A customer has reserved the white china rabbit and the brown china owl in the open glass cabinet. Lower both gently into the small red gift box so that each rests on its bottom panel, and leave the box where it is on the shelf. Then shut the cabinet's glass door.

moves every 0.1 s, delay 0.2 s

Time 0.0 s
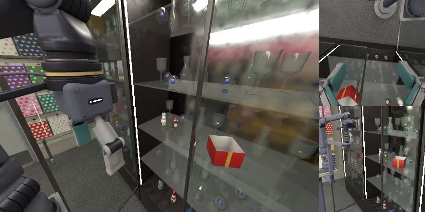C520 R472536288500600500418500557096e400497290

hold
R500501503499498500500
R501502508499496501500
R502505514498492502500
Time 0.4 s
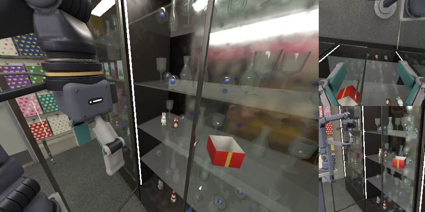C520 R472536288500600499417500556096e400497290

R503507521496487502500
R504509527495484502500
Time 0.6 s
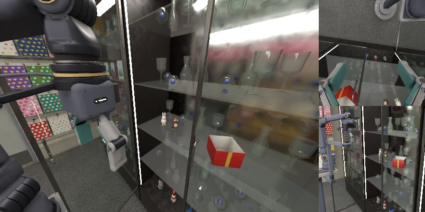C520 R473537291499600498414500551096e401497291

R504510529494484503500
R504510529494483502500
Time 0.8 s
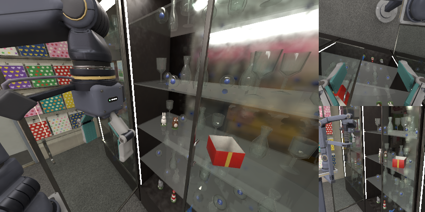C520 R474539297498600494409500541096e402496291

R505509529494483501460
R505509530494483501460
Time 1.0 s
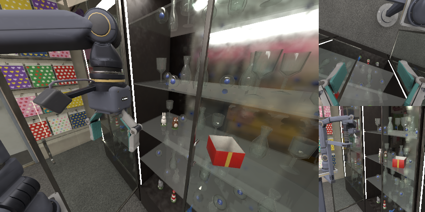C520 R475541304497599488404500528096e405496292

R504510530494483501460
R504510529494483501500
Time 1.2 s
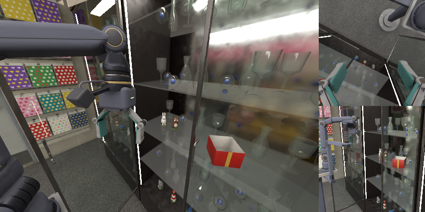C520 R476543310498599483401500515096e408496293

R505510529494483500500
R505510530494483499460
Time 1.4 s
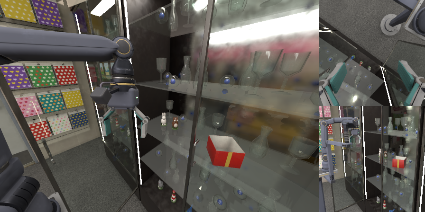C520 R477546317499597478400500502094e411497295

R505510530494483499461
R505509530494483499500
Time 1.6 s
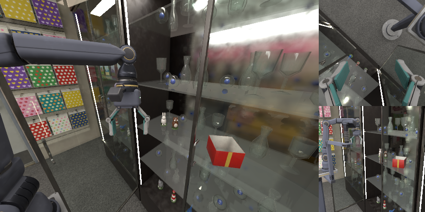C520 R478548324503596473401500489080e414497297

R505509529494483498500
R505510529495483498500
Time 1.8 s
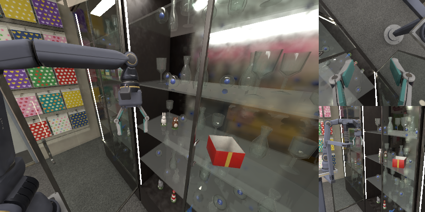C520 R479550330508595469403500476062e417498300

R505510530495483498500
R505509530494483497500
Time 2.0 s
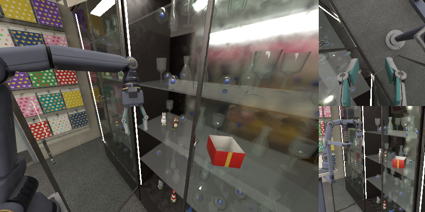C520 R480552337513593466407500463049e420498303

R506509530495483496500
R506510530495483496500
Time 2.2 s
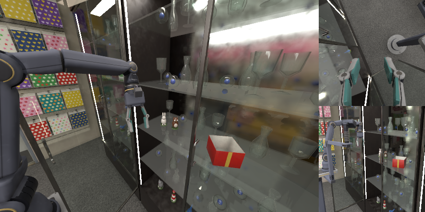C520 R481554344520591464413500451049e423499306

R505510530495483496500
R505510531496482496500
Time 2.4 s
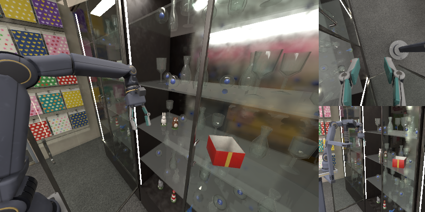C520 R483556350527589463420500440049e425501310

R505509530496482496500
R505509530496483495500
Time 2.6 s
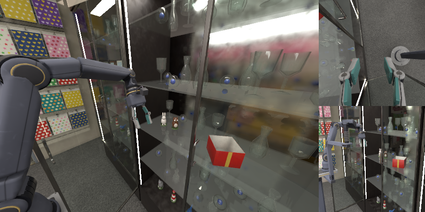C520 R484559357535587464429500430049e427502313

R506510530497483494500
R506510531497483494500
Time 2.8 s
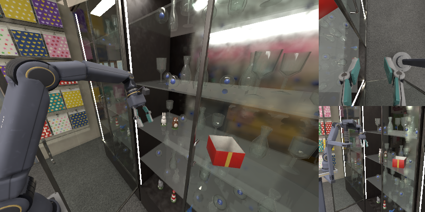C520 R485560364543584466439499421049e428503316

R505509531497483494500
R505509531498482494500
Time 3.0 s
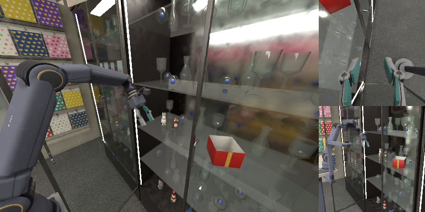C520 R486563371550581470450500414049e429505320

R505509531498482494500
R505509530499483494500
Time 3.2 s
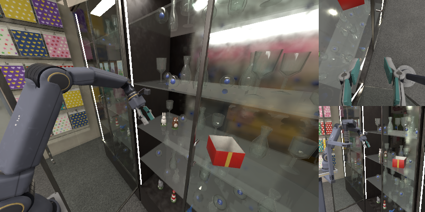C520 R487565378558578476462500408049e430506322

R505509531499483494500
R505510531499483494500
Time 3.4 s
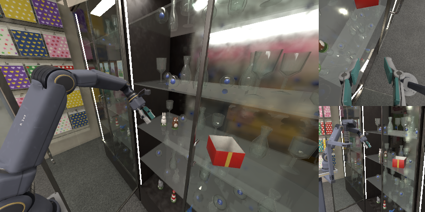C520 R489567385564575483474500403049e430508325

R505510531500483493500e506506507
R505509531500482493500
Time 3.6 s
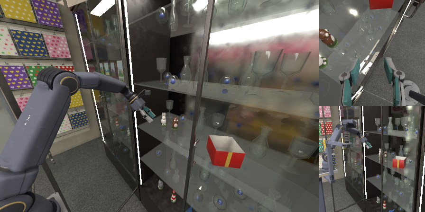C520 R490569392569572491487500401049e431509327

R505509531501482494500
R504510531501483494500
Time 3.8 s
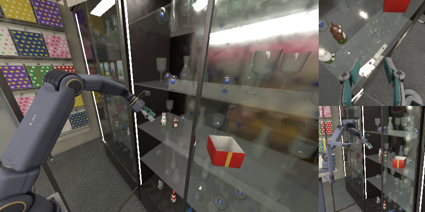C520 R491571399574568500501500400049e433511329

R505509531501483493500
R505509531502482494500
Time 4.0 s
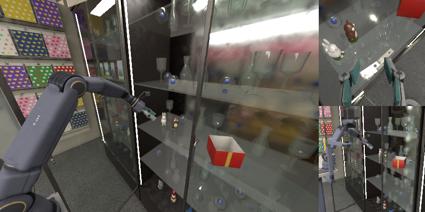C520 R492573406576564510514500401049e433512331

R505509531503482494500
R505509530503483494500
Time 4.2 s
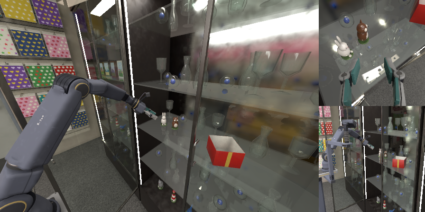C520 R493575413577561521527500404049e434514333

R503508529503484494500
R503507523503487496500
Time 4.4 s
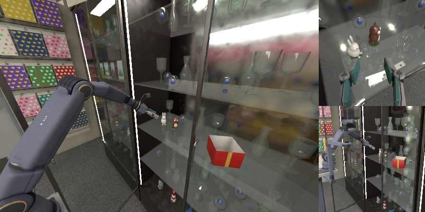C520 R494577420576556533540500408049e435515335

R503504516502491497500
R503502508501495498500
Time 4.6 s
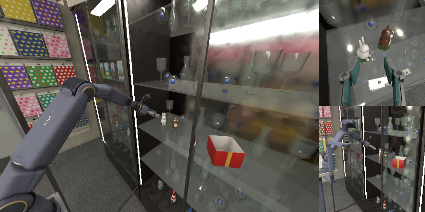C520 R494579425574553541549500413049e437517336

R501501503
R501500500
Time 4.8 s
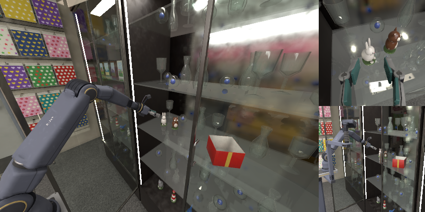C520 R495580428573552545553500415049e437518337

hold
hold
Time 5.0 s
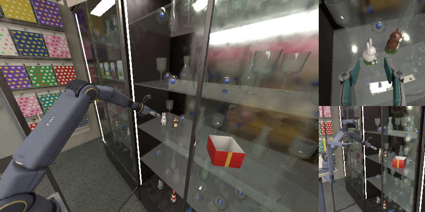C520 R495580428573552545553500415049e437518337

hold
R506504503500498500500
R512509508500497500500
R518515512500496500500
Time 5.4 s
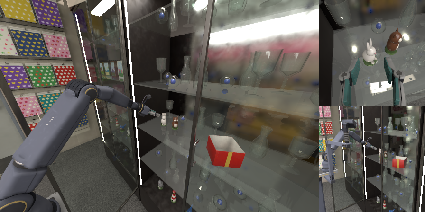C520 R496580428572552546554500416049e438518337

R521518515500495500500
R521517515500496500500
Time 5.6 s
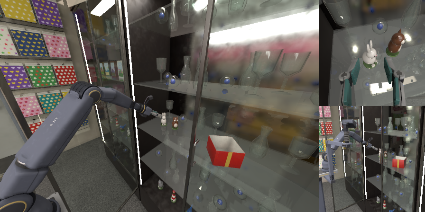C520 R500584431571552548556500417049e440521339

R518514513501497500500
R515511511
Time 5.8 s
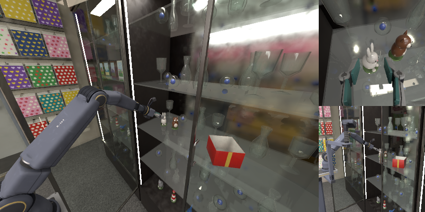C520 R505587434569552550559500419049e444526342

R512509509
R506505505
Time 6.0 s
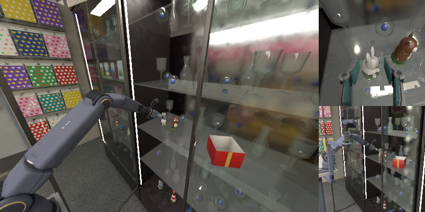C520 R508590437569552551560500420049e446530344

hold
R500500500
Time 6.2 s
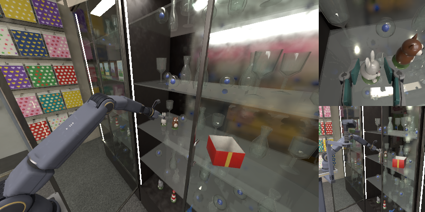C520 R510591438569551551560500420049e447532345

R500500500500500500472
hold
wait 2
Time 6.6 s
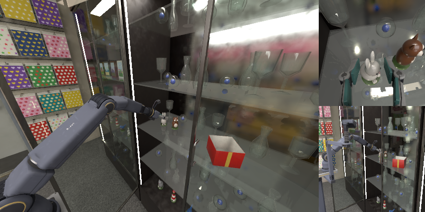C520 R510591438569551551560500420049e447532345

hold
hold
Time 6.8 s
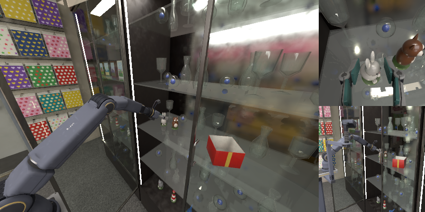C520 R510591438569551551560500420046e447532345

hold
hold
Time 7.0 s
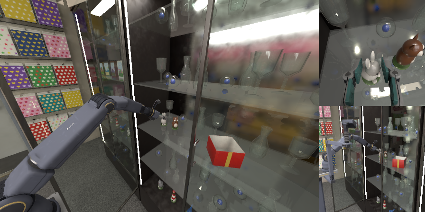C520 R510591438569551551560500420033e447532345

hold
hold
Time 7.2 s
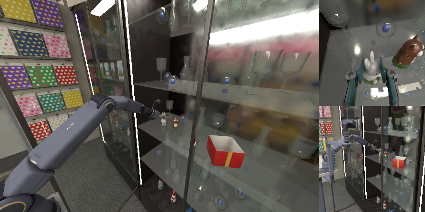C520 R510591438569551552560501420031e447532345

hold
hold
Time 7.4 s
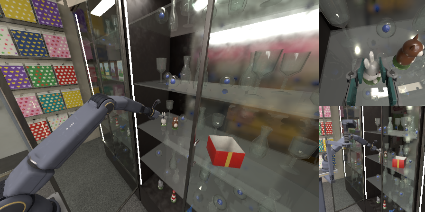C520 R510591438568551552560501420030e447531345

R499495497500500499500
R497489493500501498500
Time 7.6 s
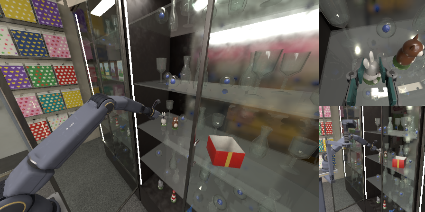C520 R510591438568551552560501420030e447531345

R501484487501503498500e498487489
R507485478500505499500
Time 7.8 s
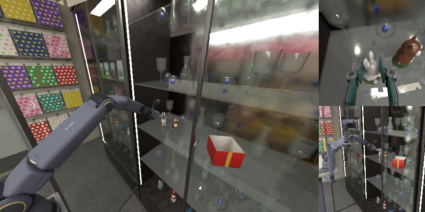C520 R509589437569550552560500420030e446529343

R515486468499508501500
R521488460499511502500
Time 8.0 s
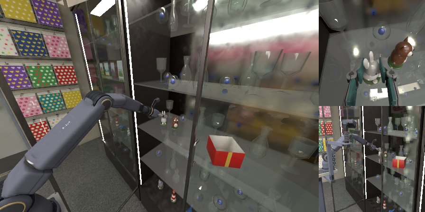C520 R510585432572549549557500418030e446526340

R525488457499512502500
R526487457500513500500
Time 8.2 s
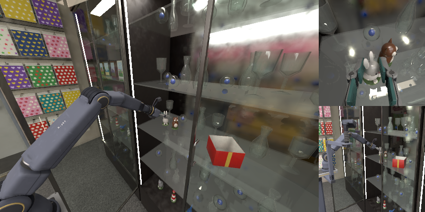C520 R515583423575551543550500413030e446523336

R529486458501514498500
R531486460501515497500
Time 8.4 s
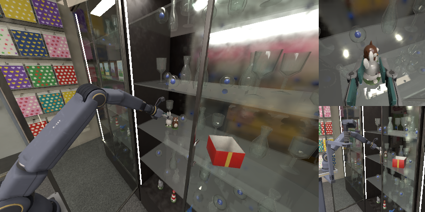C520 R521580413578551535541500409030e445520333

R533485461501515496500
R533485464501515494500e506501495
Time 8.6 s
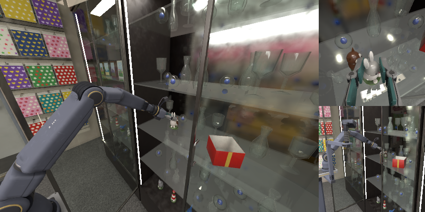C520 R528577404583549527531500405030e445518330

R535485464501515492500
R535486466501515492500
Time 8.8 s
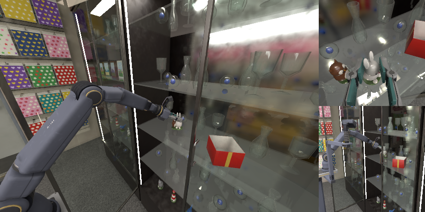C520 R535573396587546517519500402030e447518329

R537486466501514493500
R538488466500512493500
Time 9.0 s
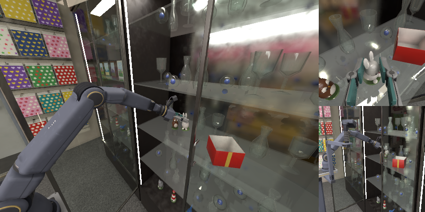C520 R543570388591540507508500400030e448520329

R539491467500511494500
R539493469500509496500
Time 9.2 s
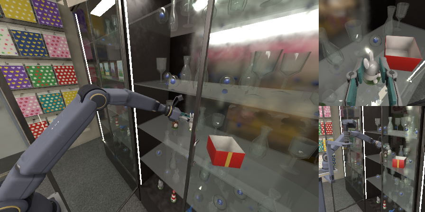C520 R551568380593536498498500400030e451522329

R538496470500507497500
R534498473500506498500
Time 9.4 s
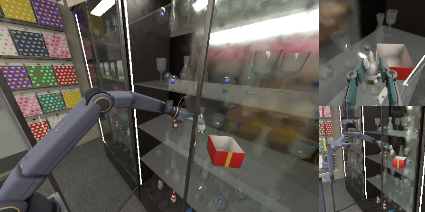C520 R560566373594533491491500400030e455525329

R527499480500504499500
R518499487e512510494
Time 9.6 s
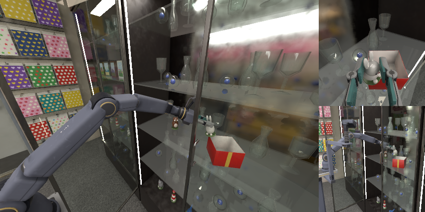C520 R568566367594531487486500401030e459529329

R508499494
hold
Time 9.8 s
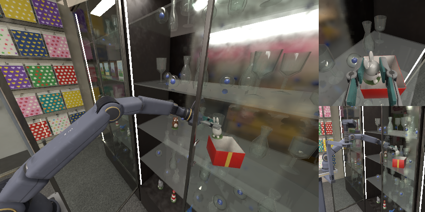C520 R572566364594531485485500401030e462531327

R500500501500501500500
hold
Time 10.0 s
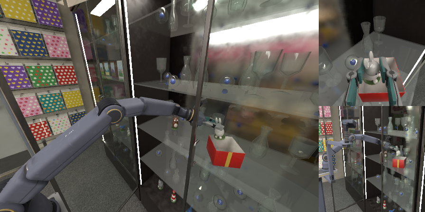C520 R573566364594531486485500401030e462531327

hold
R502504498500500501500
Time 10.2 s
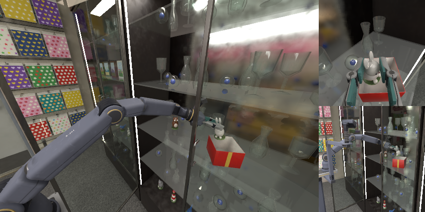C520 R573566364594531485484500401030e462532327

R505509495500502503500
R509515491501504505500
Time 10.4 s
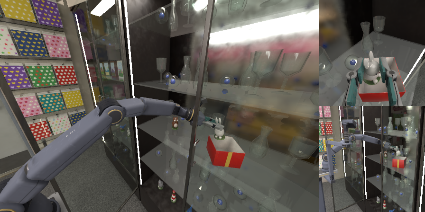C520 R573566363594532485484500401030e463532327

R511520489502505507500
R513524488502505508500
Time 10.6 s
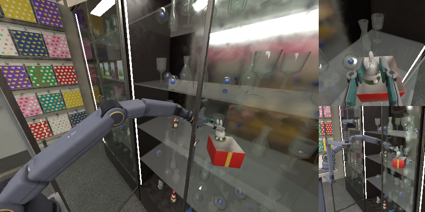C520 R575570361592535482481500402030e465535327

R513524487502506508500
R512522487501505506500
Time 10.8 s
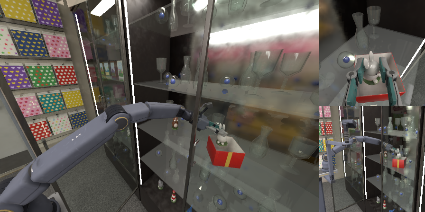C520 R578575359588542479477500403030e468540327

R512520488501504505500
R511518489501503504500
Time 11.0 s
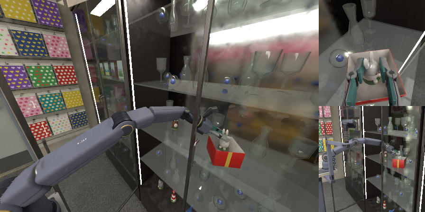C520 R581580356585546476473500404030e471546327

R509516491501502503500
R505514495501501502500
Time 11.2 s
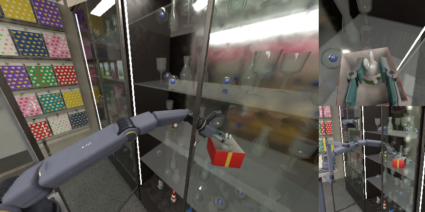C520 R583584353583550474470500405030e474551327

R503513497
R501509499
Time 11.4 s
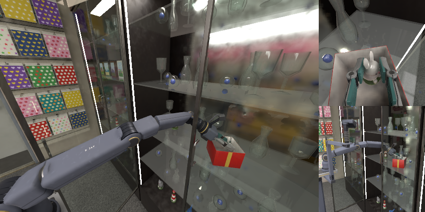C520 R585588352582551474469500405030e475555327

R500506499
R500502500
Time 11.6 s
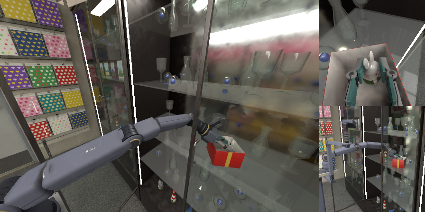C520 R585590351582551474469500405030e475555327

hold
hold
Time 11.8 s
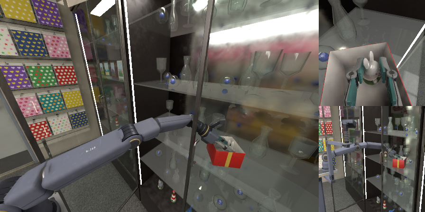C520 R585590351582551474469501405030e475555327

R500503500500500501510
R500503500500500501508
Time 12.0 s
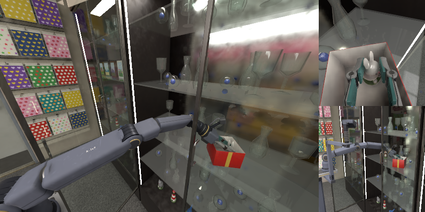C520 R585590351582551474469500405030e475555327

hold
hold
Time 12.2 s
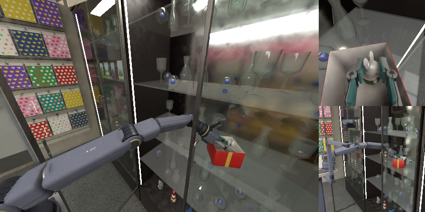C520 R585590351582551474469501405030e475556327

hold
hold
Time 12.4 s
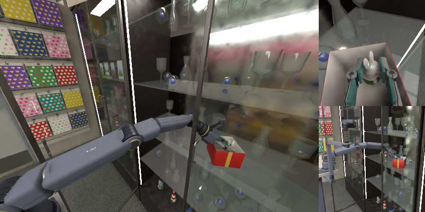C520 R585590351582552474469500405032e475556327

R499498500
R496493501499500498500
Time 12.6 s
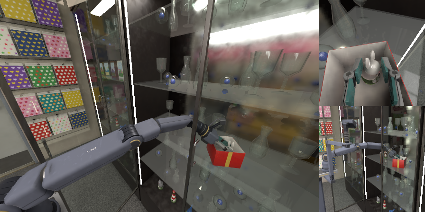C520 R585591351581552474469500405038e475556327

R492488502499500497500
R488482505499500496500
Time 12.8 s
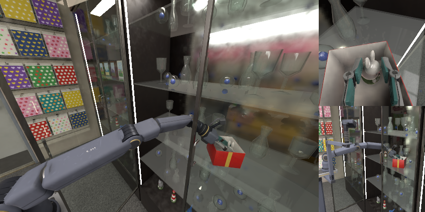C520 R584589352582551474469500405038e475554327

R484479509499499495500
R479483517499497497500
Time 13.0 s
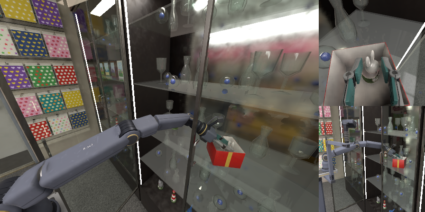C520 R582586352584548473469500405038e472548327

R475489524499495500519
R470494532500492501500e485478502
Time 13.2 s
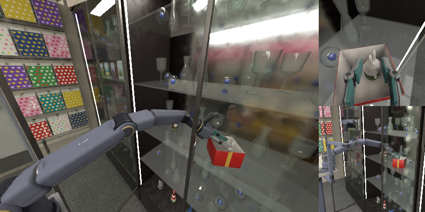C520 R577582356586545475472500404038e469542328

R467496536501491502500
R465498538501489503500
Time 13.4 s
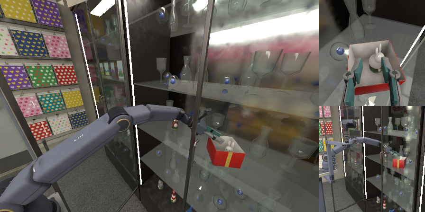C520 R571580363587546480477500403038e465537328

R465499538500488504500
R465499539500488503500
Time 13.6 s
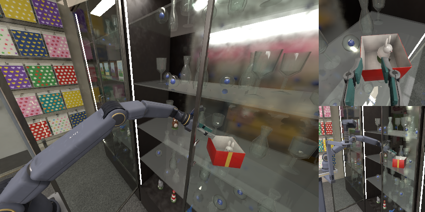C520 R563580371587548487485500401042e461532329

R465499538500487503500
R465499537500487503500
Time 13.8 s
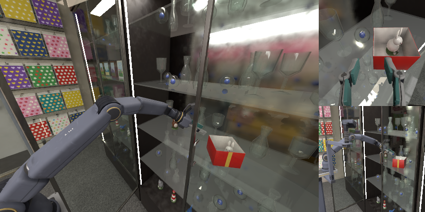C520 R555579380587550495495500400057e458529330

R464499538500487503500
R464499538500487503500e491493502
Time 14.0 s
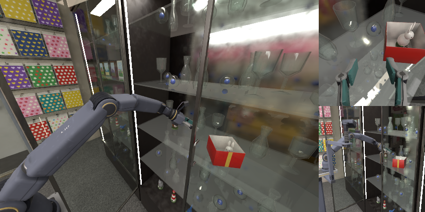C520 R547579389586551504505500400057e454526331

R465499537500487504500
R465500537499487504500
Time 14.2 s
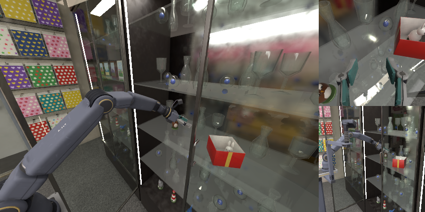C520 R539579397584553513515500401057e452524331

R465500537499488503500
R467499534499489502500
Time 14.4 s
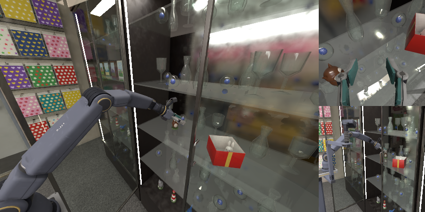C520 R531579405580556520525500403057e450523332

R472498530500490502500
R479499522500492502500
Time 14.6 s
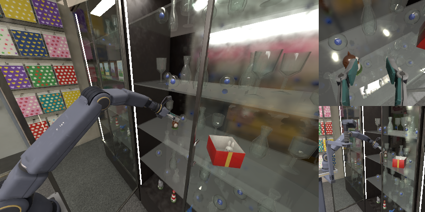C520 R524579413578557526533499405057e448523334

R487500514500495501500
R494500507
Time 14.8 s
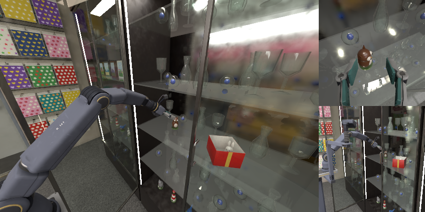C520 R519578418575558531539500408057e447523335

R498500502500499500500
hold
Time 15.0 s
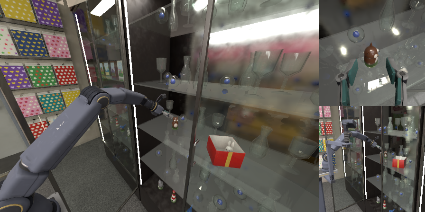C520 R517578420574558533540500408057e447523336

hold
R506504502499501502500
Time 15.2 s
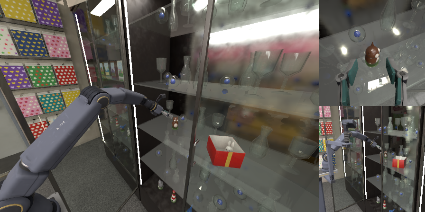C520 R517578420574558533541500409057e447523336

R512509505498501504500
R517514508498502505500
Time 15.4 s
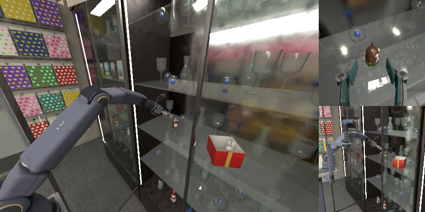C520 R518579421574559532540500408057e448524336

R521516510498502506500
R520517510498502506500
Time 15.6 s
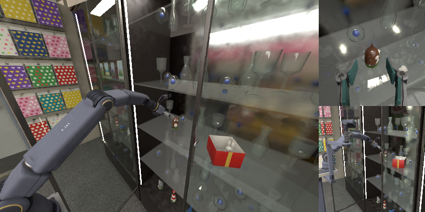C520 R522582422572563530539500408057e451529339

R518515508498501504500
R514513507498500503500
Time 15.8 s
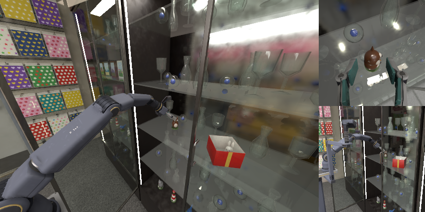C520 R527586425569567528537500407057e455537342

R511511505499500503500
R506506502
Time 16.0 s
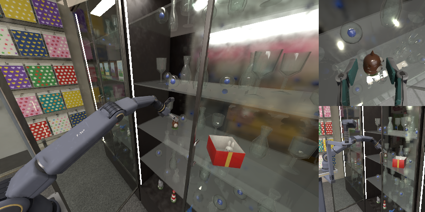C520 R530589426567569527537500407057e456544345

hold
hold
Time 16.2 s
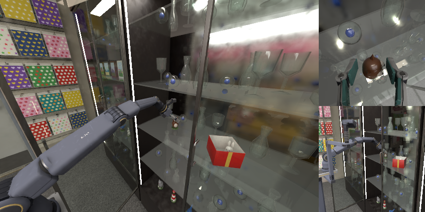C520 R531590427566570526537500407057e457547347

R500500500500500500472
hold
hold
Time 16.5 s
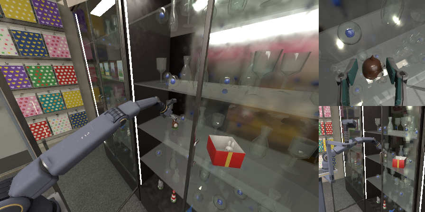C520 R531590427566570526537500407057e457547347

hold
hold
hold
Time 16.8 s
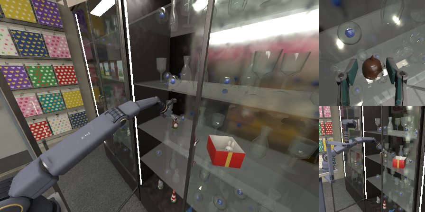C520 R531590427566570527537500407056e457547347

hold
hold
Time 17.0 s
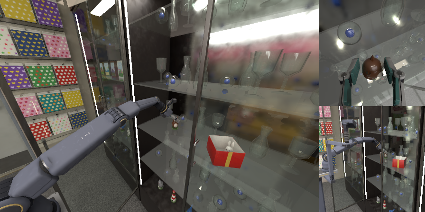C520 R531590427566570527537500407042e457547347

hold
hold
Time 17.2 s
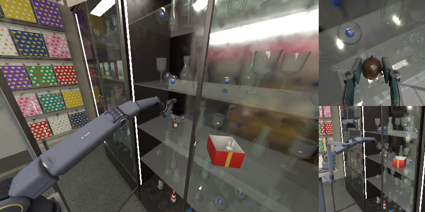C520 R531590427566570527537500407039e457547347

hold
hold
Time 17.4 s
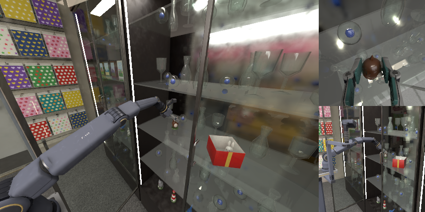C520 R531590427566570526537500407039e457547347

R497493498501500498500
R495486495501501497500
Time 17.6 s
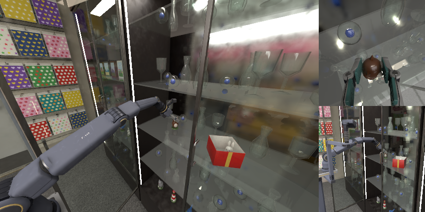C520 R531590427566570526537500407038e457547347

R496482486501504497500
R499482475501508496500
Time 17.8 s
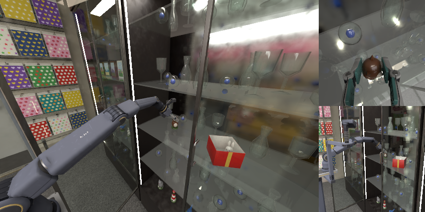C520 R530587426568568527537500407038e456542345

R502480464502511494500e493468479
R506480456502514493500
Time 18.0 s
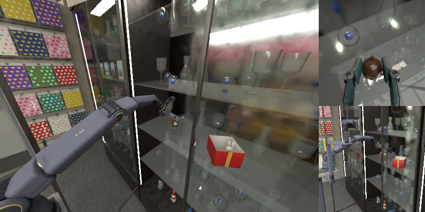C520 R530583420571566524531500405038e454536341

R511479453502513490500
R516479453502512487500
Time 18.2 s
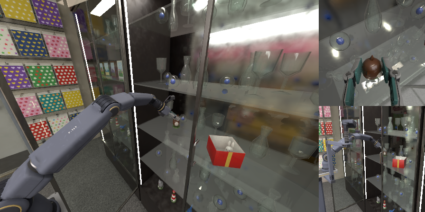C520 R531579411577561517522500402038e453529336

R521479455502510486500
R525480457501508485500
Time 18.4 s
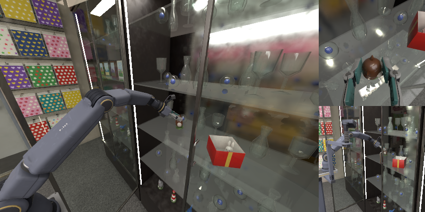C520 R534574400584553511513500401038e449523332

R530484459500508487500
R534488462500508490500
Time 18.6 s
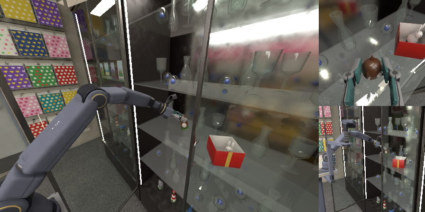C520 R540570390590543506507500400038e448519330

R538491464500508492500e514507494
R540494465500508494500
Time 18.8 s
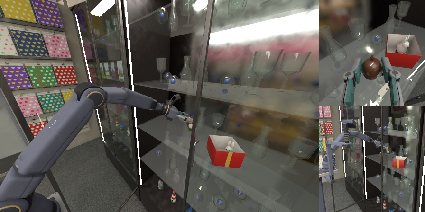C520 R547567382593536501501500400038e449519329

R540497469500507497500
R537499473500507498500
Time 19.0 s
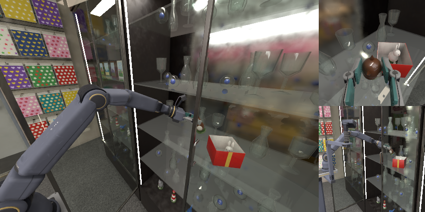C520 R556566374595532495494500400038e453522327

R528500480500505499500
R519500487500503500500
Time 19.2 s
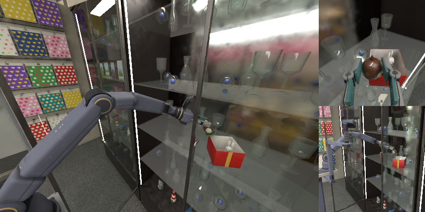C520 R565565368595530490489500401038e457525327

R509500494500502500500
hold
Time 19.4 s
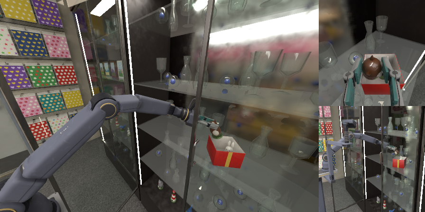C520 R569565365594530487487500401038e459528327

R500500501
hold
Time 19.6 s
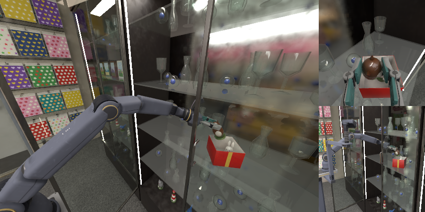C520 R570565364594530487486500401038e460528327

hold
R500503499500500502500
R502506498501500505500
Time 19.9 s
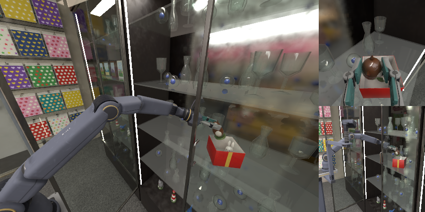C520 R570565364594530487486500401038e460528327

R504511497501499508500
R506516496501499511500
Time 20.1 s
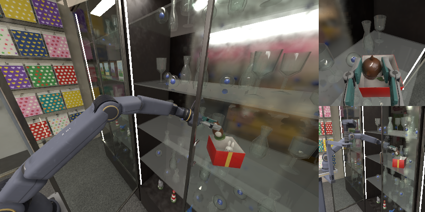C520 R570567364593534487486500401038e461529326

R509522498502500514500
R510526499502500515500
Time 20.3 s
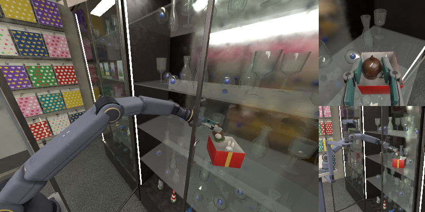C520 R572570363590542488487500401038e463530325

R510526500502499515500
R510525500502499514500
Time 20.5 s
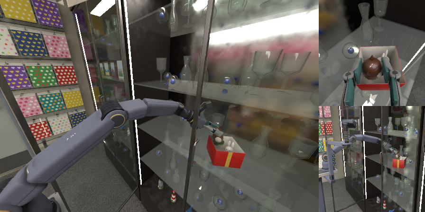C520 R574576363585552488486500401038e467536324

R507520498502499512500
R503515498501498510500
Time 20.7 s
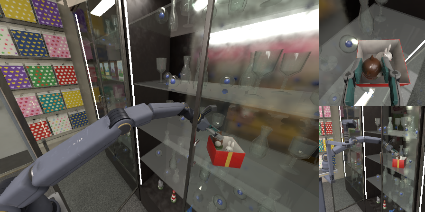C520 R576582363578562490487500401038e471543324

R502512498500499507500
R501512498500500503500
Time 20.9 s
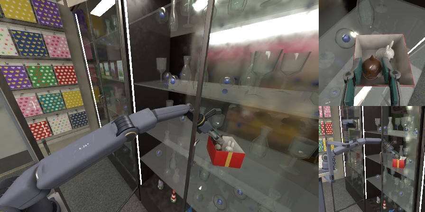C520 R577585362573568492488500401038e474548325

R500510500
R500506500500500500500
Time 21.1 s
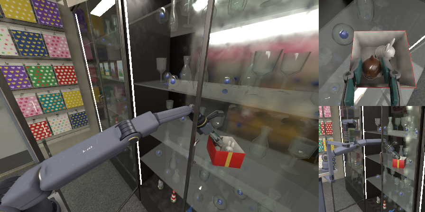C520 R577588362571570492488500401038e474551325

hold
hold
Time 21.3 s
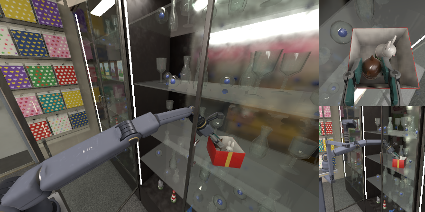C520 R577589362571570492488500401038e475551325

R500501500500500500510
R500501500500500500508
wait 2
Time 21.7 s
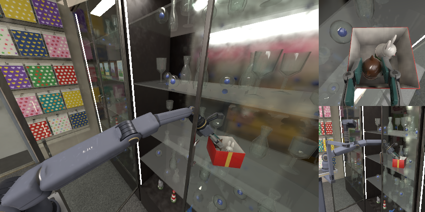C520 R577589362571570492488500401038e475551325

hold
hold
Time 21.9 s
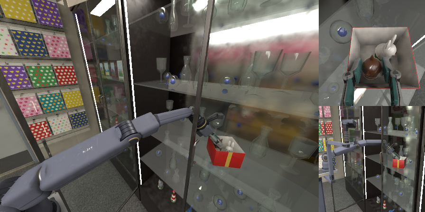C520 R577590362571570492488500401045e475551325

R498497500500500499500
R495492501500500496500
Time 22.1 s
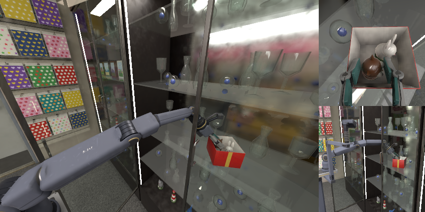C520 R577590362571570492488500401047e475551325

R490486501499500493500
R485481502499500491500
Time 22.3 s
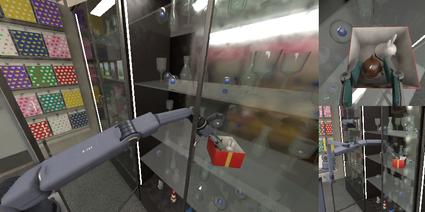C520 R576589362572569492488500401047e473547324

R477480503499500492460e481463493
R469484502499500496460
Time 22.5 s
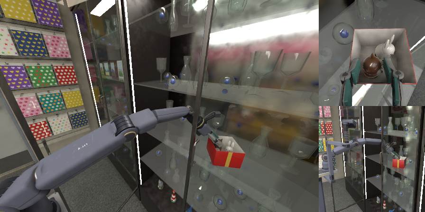C520 R574585362576564491488500401047e470538323

R460487502500500500460
R452489502500500503500
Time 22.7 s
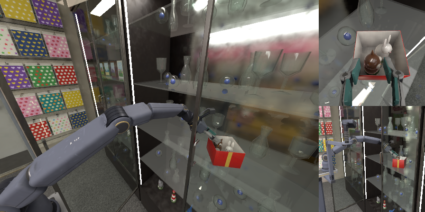C520 R568581363580560491489500401047e465530321

R448490499500499505500
R447491494500497506460
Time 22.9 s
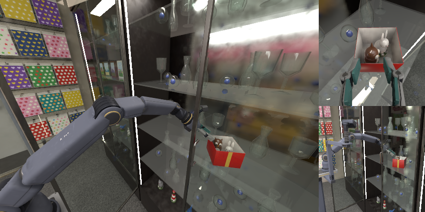C520 R558578363580560491489500401046e458522319

R448491490500496505463
R449491487500495505500
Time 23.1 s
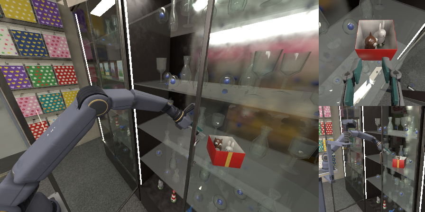C520 R547576363578563493490500400033e451514315

R449491484500494505500
R450491482500494505500
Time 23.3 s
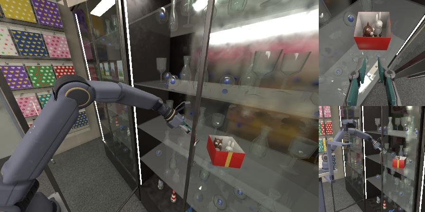C520 R535573360576565496494500400016e442508311

R450491481500493504500
R451491480499493504500
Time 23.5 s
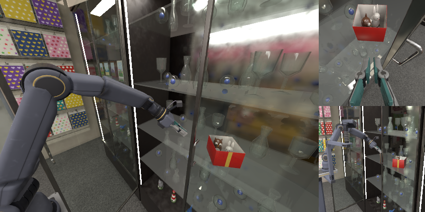C520 R524571357574567500499501400000e433502305

R451491479499493505500
R451492480499493504500
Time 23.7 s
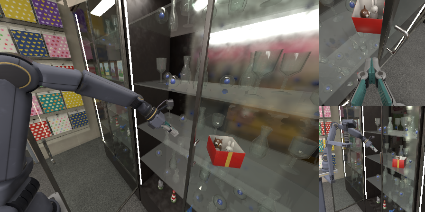C520 R513569352573569504505501400000e421498300

R450492481499493504500
R450492482499494504500
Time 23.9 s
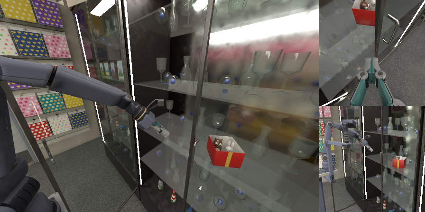C520 R502567347570571507510500400000e408496296

R450493483500494503500
R450494483500495503500
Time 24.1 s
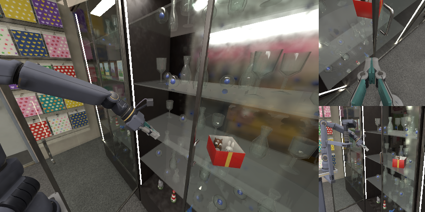C520 R491565343568572510515500401000e395497292

R449494484499495503500
R448494484499496503500e457521465
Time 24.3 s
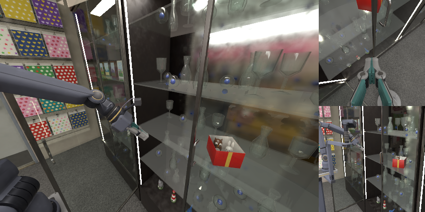C520 R480564339567573513519501402000e384500285

R448495485499496502500e459526464
R448496486499496502500
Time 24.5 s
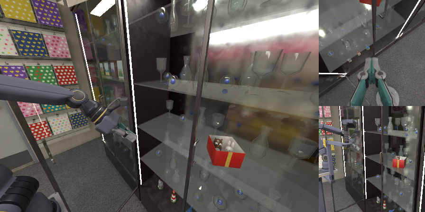C520 R468563335566574515522500402000e374504277

R448496486
R448496487500498502500
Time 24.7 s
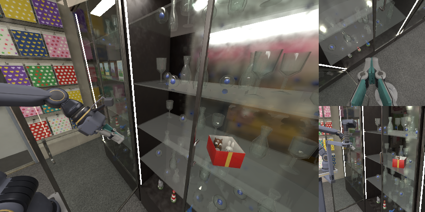C520 R457562332565574516524500403000e365511269

R447497488e478538464
R446498488499498501500e481539468
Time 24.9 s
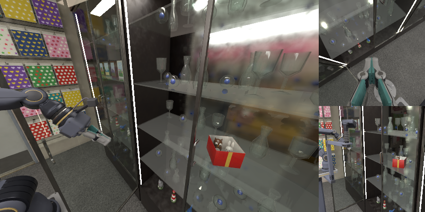C520 R446561329564575517525500403000e359519260

R446498488499498501500e487538470
R446498488e492535473
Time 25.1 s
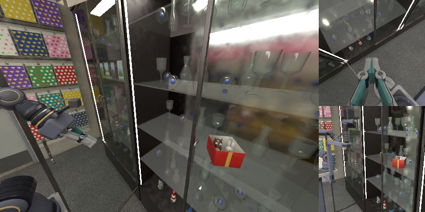C520 R434561326564575518526501404000e355528252

R446498488499498502500e494533478
R446497488e496530482
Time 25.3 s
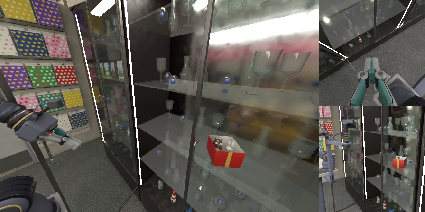C520 R422560323564575518527500404000e352537246

R445498489499498501500e504521482
R445498490e516506480
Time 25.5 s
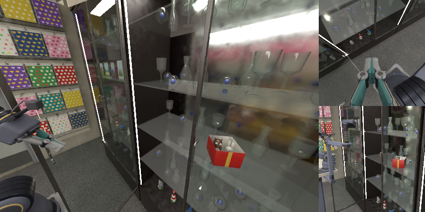C520 R411560320564575519528500404000e351544242

R448498494500499501500e522490486
R451498501500499500500e512486497
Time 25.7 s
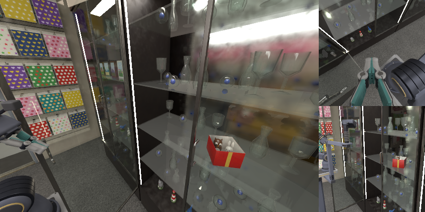C520 R399560318564574519529500404000e354547238

R456497511500499499500e494491511
R461497520500500498500e481495522
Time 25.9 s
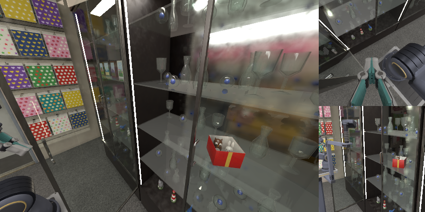C520 R388559317565574520529501404000e357544236

R469497523500500498500e479496524
R478498521500499499500e484496520
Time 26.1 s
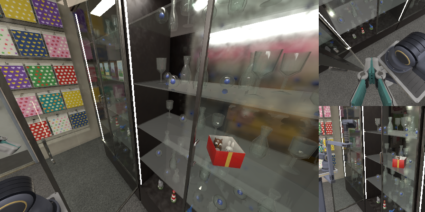C520 R379558320566572520528501404000e353544241

R486499514500499500500
R494499507500499500500
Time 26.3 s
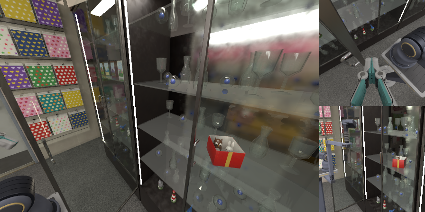C520 R374558325568571520528500404000e349543246

R498500502
hold
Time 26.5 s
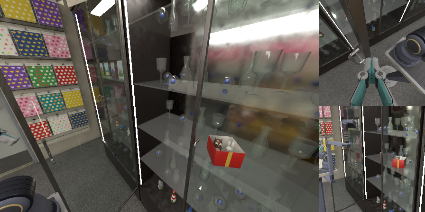C520 R371558327568570520528500404000e348543247

hold
R500500507500498500500
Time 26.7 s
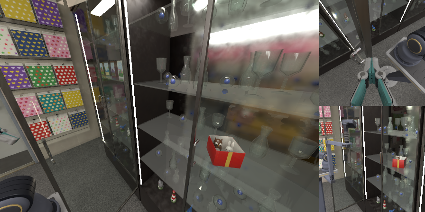C520 R371558327568570520528500404000e348543247

R500500515500495500500
R501500520500493500500
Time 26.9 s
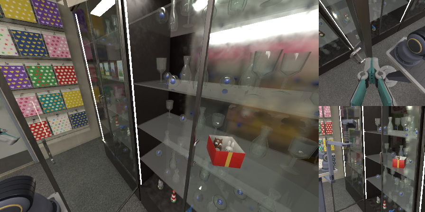C520 R371558328568570521529500404000e348542248

R504500523500493500500
R511500515500495500500e501493505
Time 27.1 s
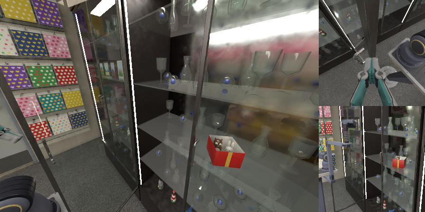C520 R371558332567570523533500406000e348540249

R518500504e503497498
R523499494500501501500e507499492
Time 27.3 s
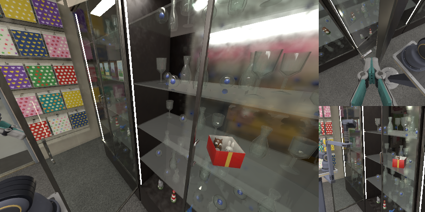C520 R373558336566570526537500407000e348538251

R526499486500503501500e509500489
R533500480500504500500e511502485
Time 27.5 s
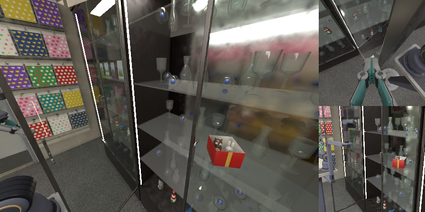C520 R377558337565571527538500408000e349538249

R539500477500505500500e512502484
R543500477499506501500e512501487
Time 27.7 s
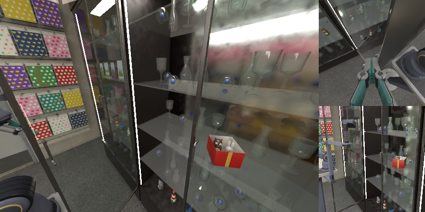C520 R384558333565571525536500407000e352538246

R545500479499506501500e510499490
R546500482500506501500e508497494
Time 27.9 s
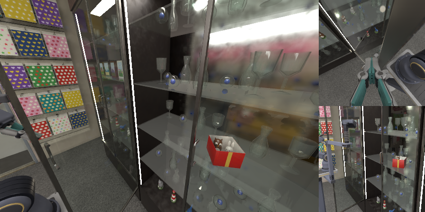C520 R393558328566572523532500405000e355538243

R547500484500506500500e506495498
R548499486499506500500e505491502
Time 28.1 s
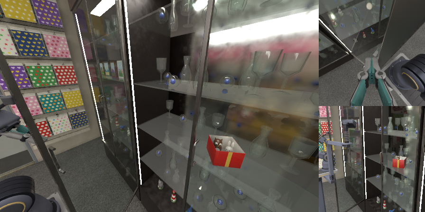C520 R403558324566573520528500404000e357538241

R549499488499506500500e504487506
R548499490500506500500e504485510
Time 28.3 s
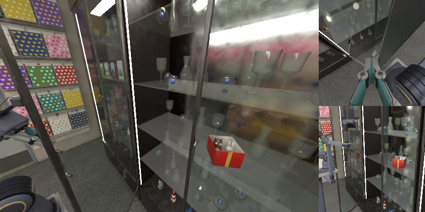C520 R413558320566573517525501403000e359535241

R548500491500505500500e504482513
R547500493499504499500
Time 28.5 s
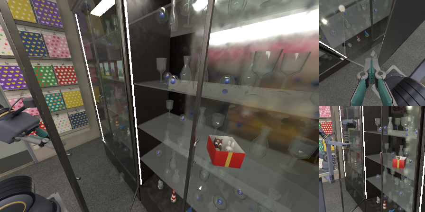C520 R424558318566574514521501402000e360532243

R547500495499504499500
R548499496500504499500
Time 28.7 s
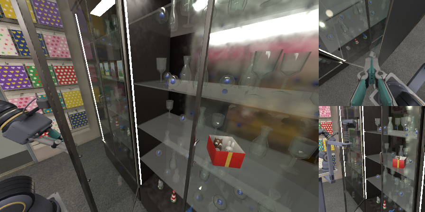C520 R435558317566574513519501402000e362527246

R549499497
R550499499500503499500
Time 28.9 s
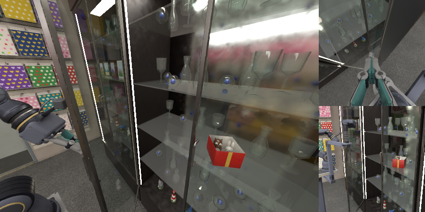C520 R446558317566574512517501401000e365521250

R550499500499504499500e520470533
R549499502499504498500
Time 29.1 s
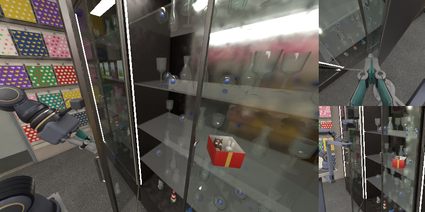C520 R456558317566574512517502401000e370514256

R550499503500505498500
R549499505
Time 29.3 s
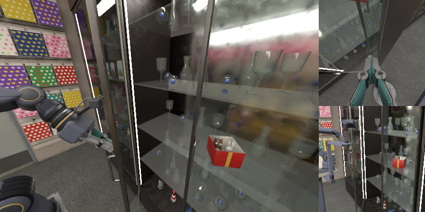C520 R467558319567573512516501401000e376507264

R547499506
R544499506499504499500
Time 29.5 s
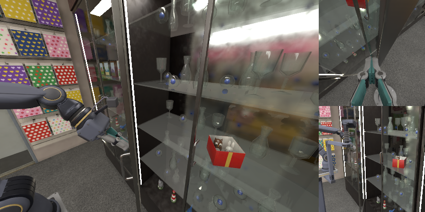C520 R478558322568573512515502401000e384502271

R541499506
R538499507500504499500
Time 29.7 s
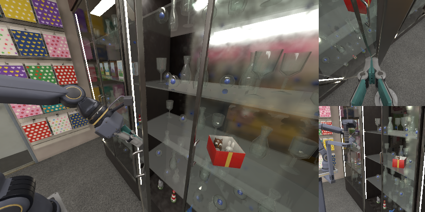C520 R487558325568573511515502401000e391499277

R533499515501502498500
R529499515
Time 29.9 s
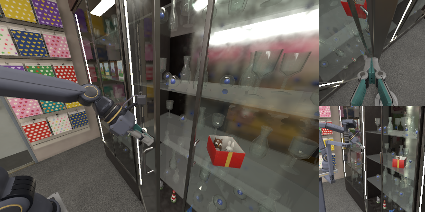C520 R496558326568573509512501401000e398497283

R526498515
R523499515500500499500
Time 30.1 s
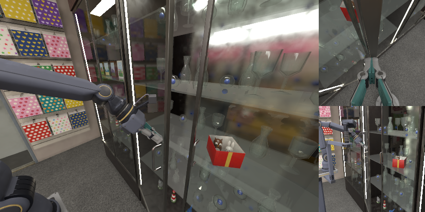C520 R503558330569572509511501401000e403496288

R521499514
R519499513
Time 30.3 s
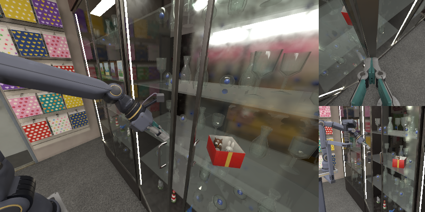C520 R508558333569572508511501401000e408496292

R517499512
R515500512500500499500
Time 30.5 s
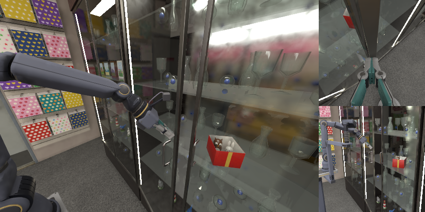C520 R513558336569572508511501401000e412497296

R514500511
R513500510
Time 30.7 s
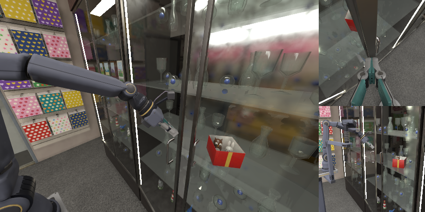C520 R516558339569572508511501401000e415497299

R512500509
R511500508501500499500
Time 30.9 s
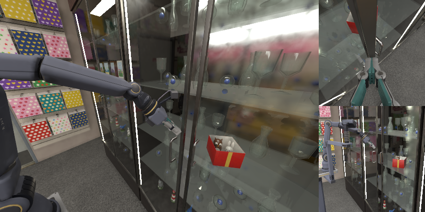C520 R519558341570571508511501401000e418498301

R510500508
R508500508
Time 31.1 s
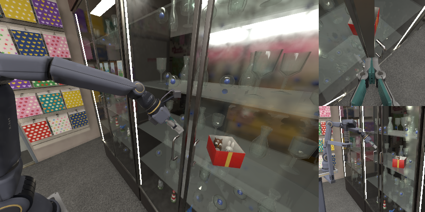C520 R522558343570571508511501401000e420498303

R508500508
R508500508
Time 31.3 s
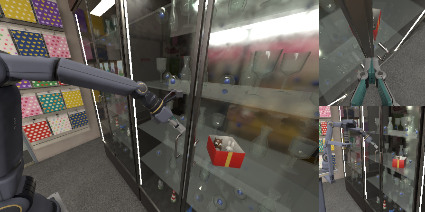C520 R524558345570571509511501401000e421499304

R508500507500500499500
R507499506
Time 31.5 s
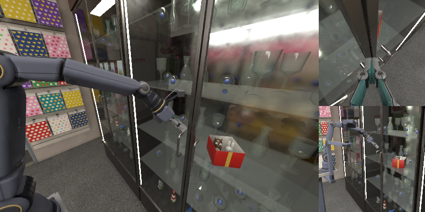C520 R526558346570571509511502401000e423500306

R506500505
R507500506
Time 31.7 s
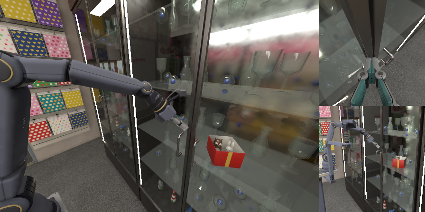C520 R527558348570571508511501401000e424500307

hold
hold
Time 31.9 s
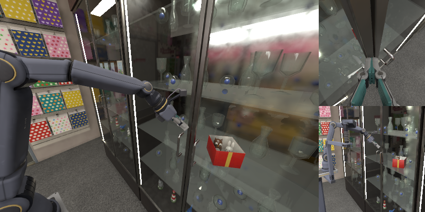C520 R527558348570571508510501401000e425500307

R502500501
R497500496501499498540
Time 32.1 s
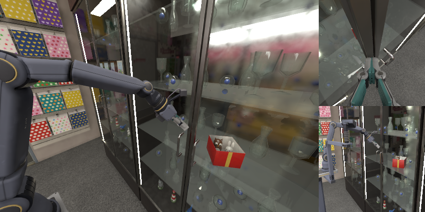C520 R527558348570571508510501400000e425500307

R488500486500499499540
R479501478500500500540
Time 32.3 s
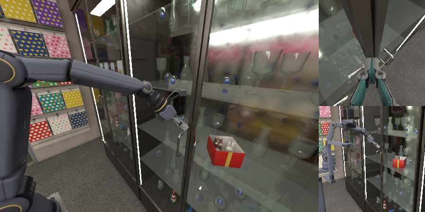C520 R527557347571570509511502401000e423500306

R477500476500500500540
R478500477500500500540
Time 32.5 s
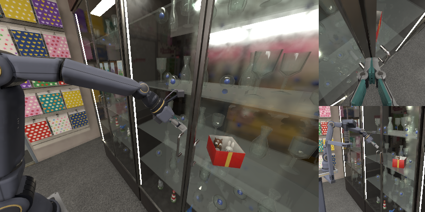C520 R522558342571570509511501401000e419498302

R483500481500500500540
R488500487500500501540
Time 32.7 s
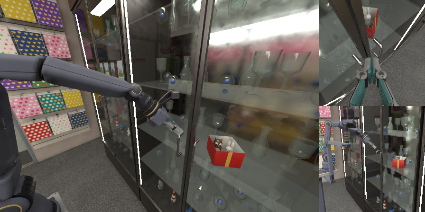C520 R517558337571570509511502401007e414497297

R494500494499500501540
R498500498499500500540
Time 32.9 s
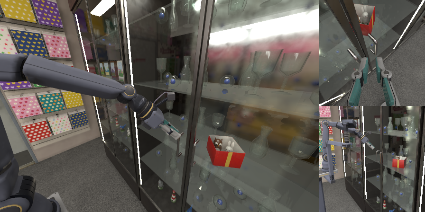C520 R514558334571570509511502401024e411497295

R500500500500500500540
R500500500500501500540
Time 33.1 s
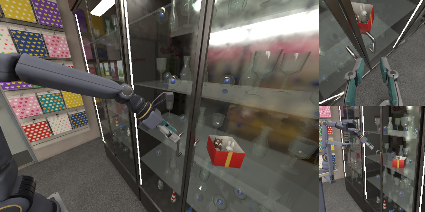C520 R514558334571570509511501401042e410497294

R500500500500501500540
R500500501500500500537
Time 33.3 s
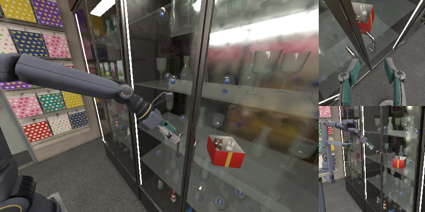C520 R514558334571570508511501401059e410497294

hold
hold
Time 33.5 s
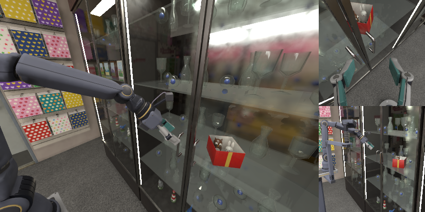C520 R514558334571570508511501401077e410497294

hold
hold
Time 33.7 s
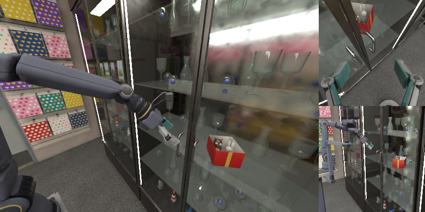C520 R514558334571570508511501401094e411497294

hold
hold
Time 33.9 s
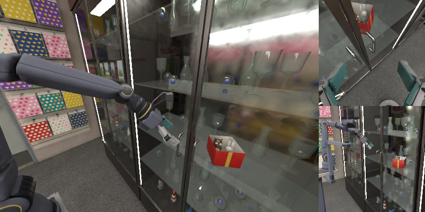C520 R514558334571570508511501401096e411497294

hold
hold
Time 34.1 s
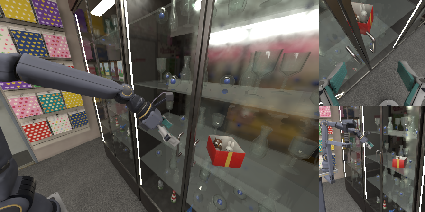C520 R514558334571570508511501401096e411497294

hold
hold
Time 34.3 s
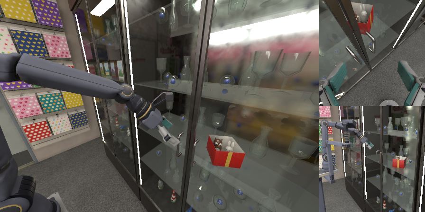C520 R514558334571570508511501401096e411497294

hold
hold
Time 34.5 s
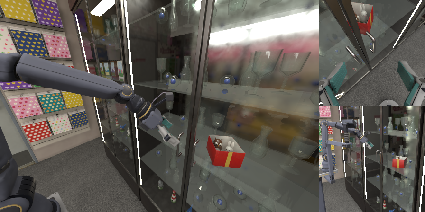C520 R514558334571570508511501401096e411497294

done
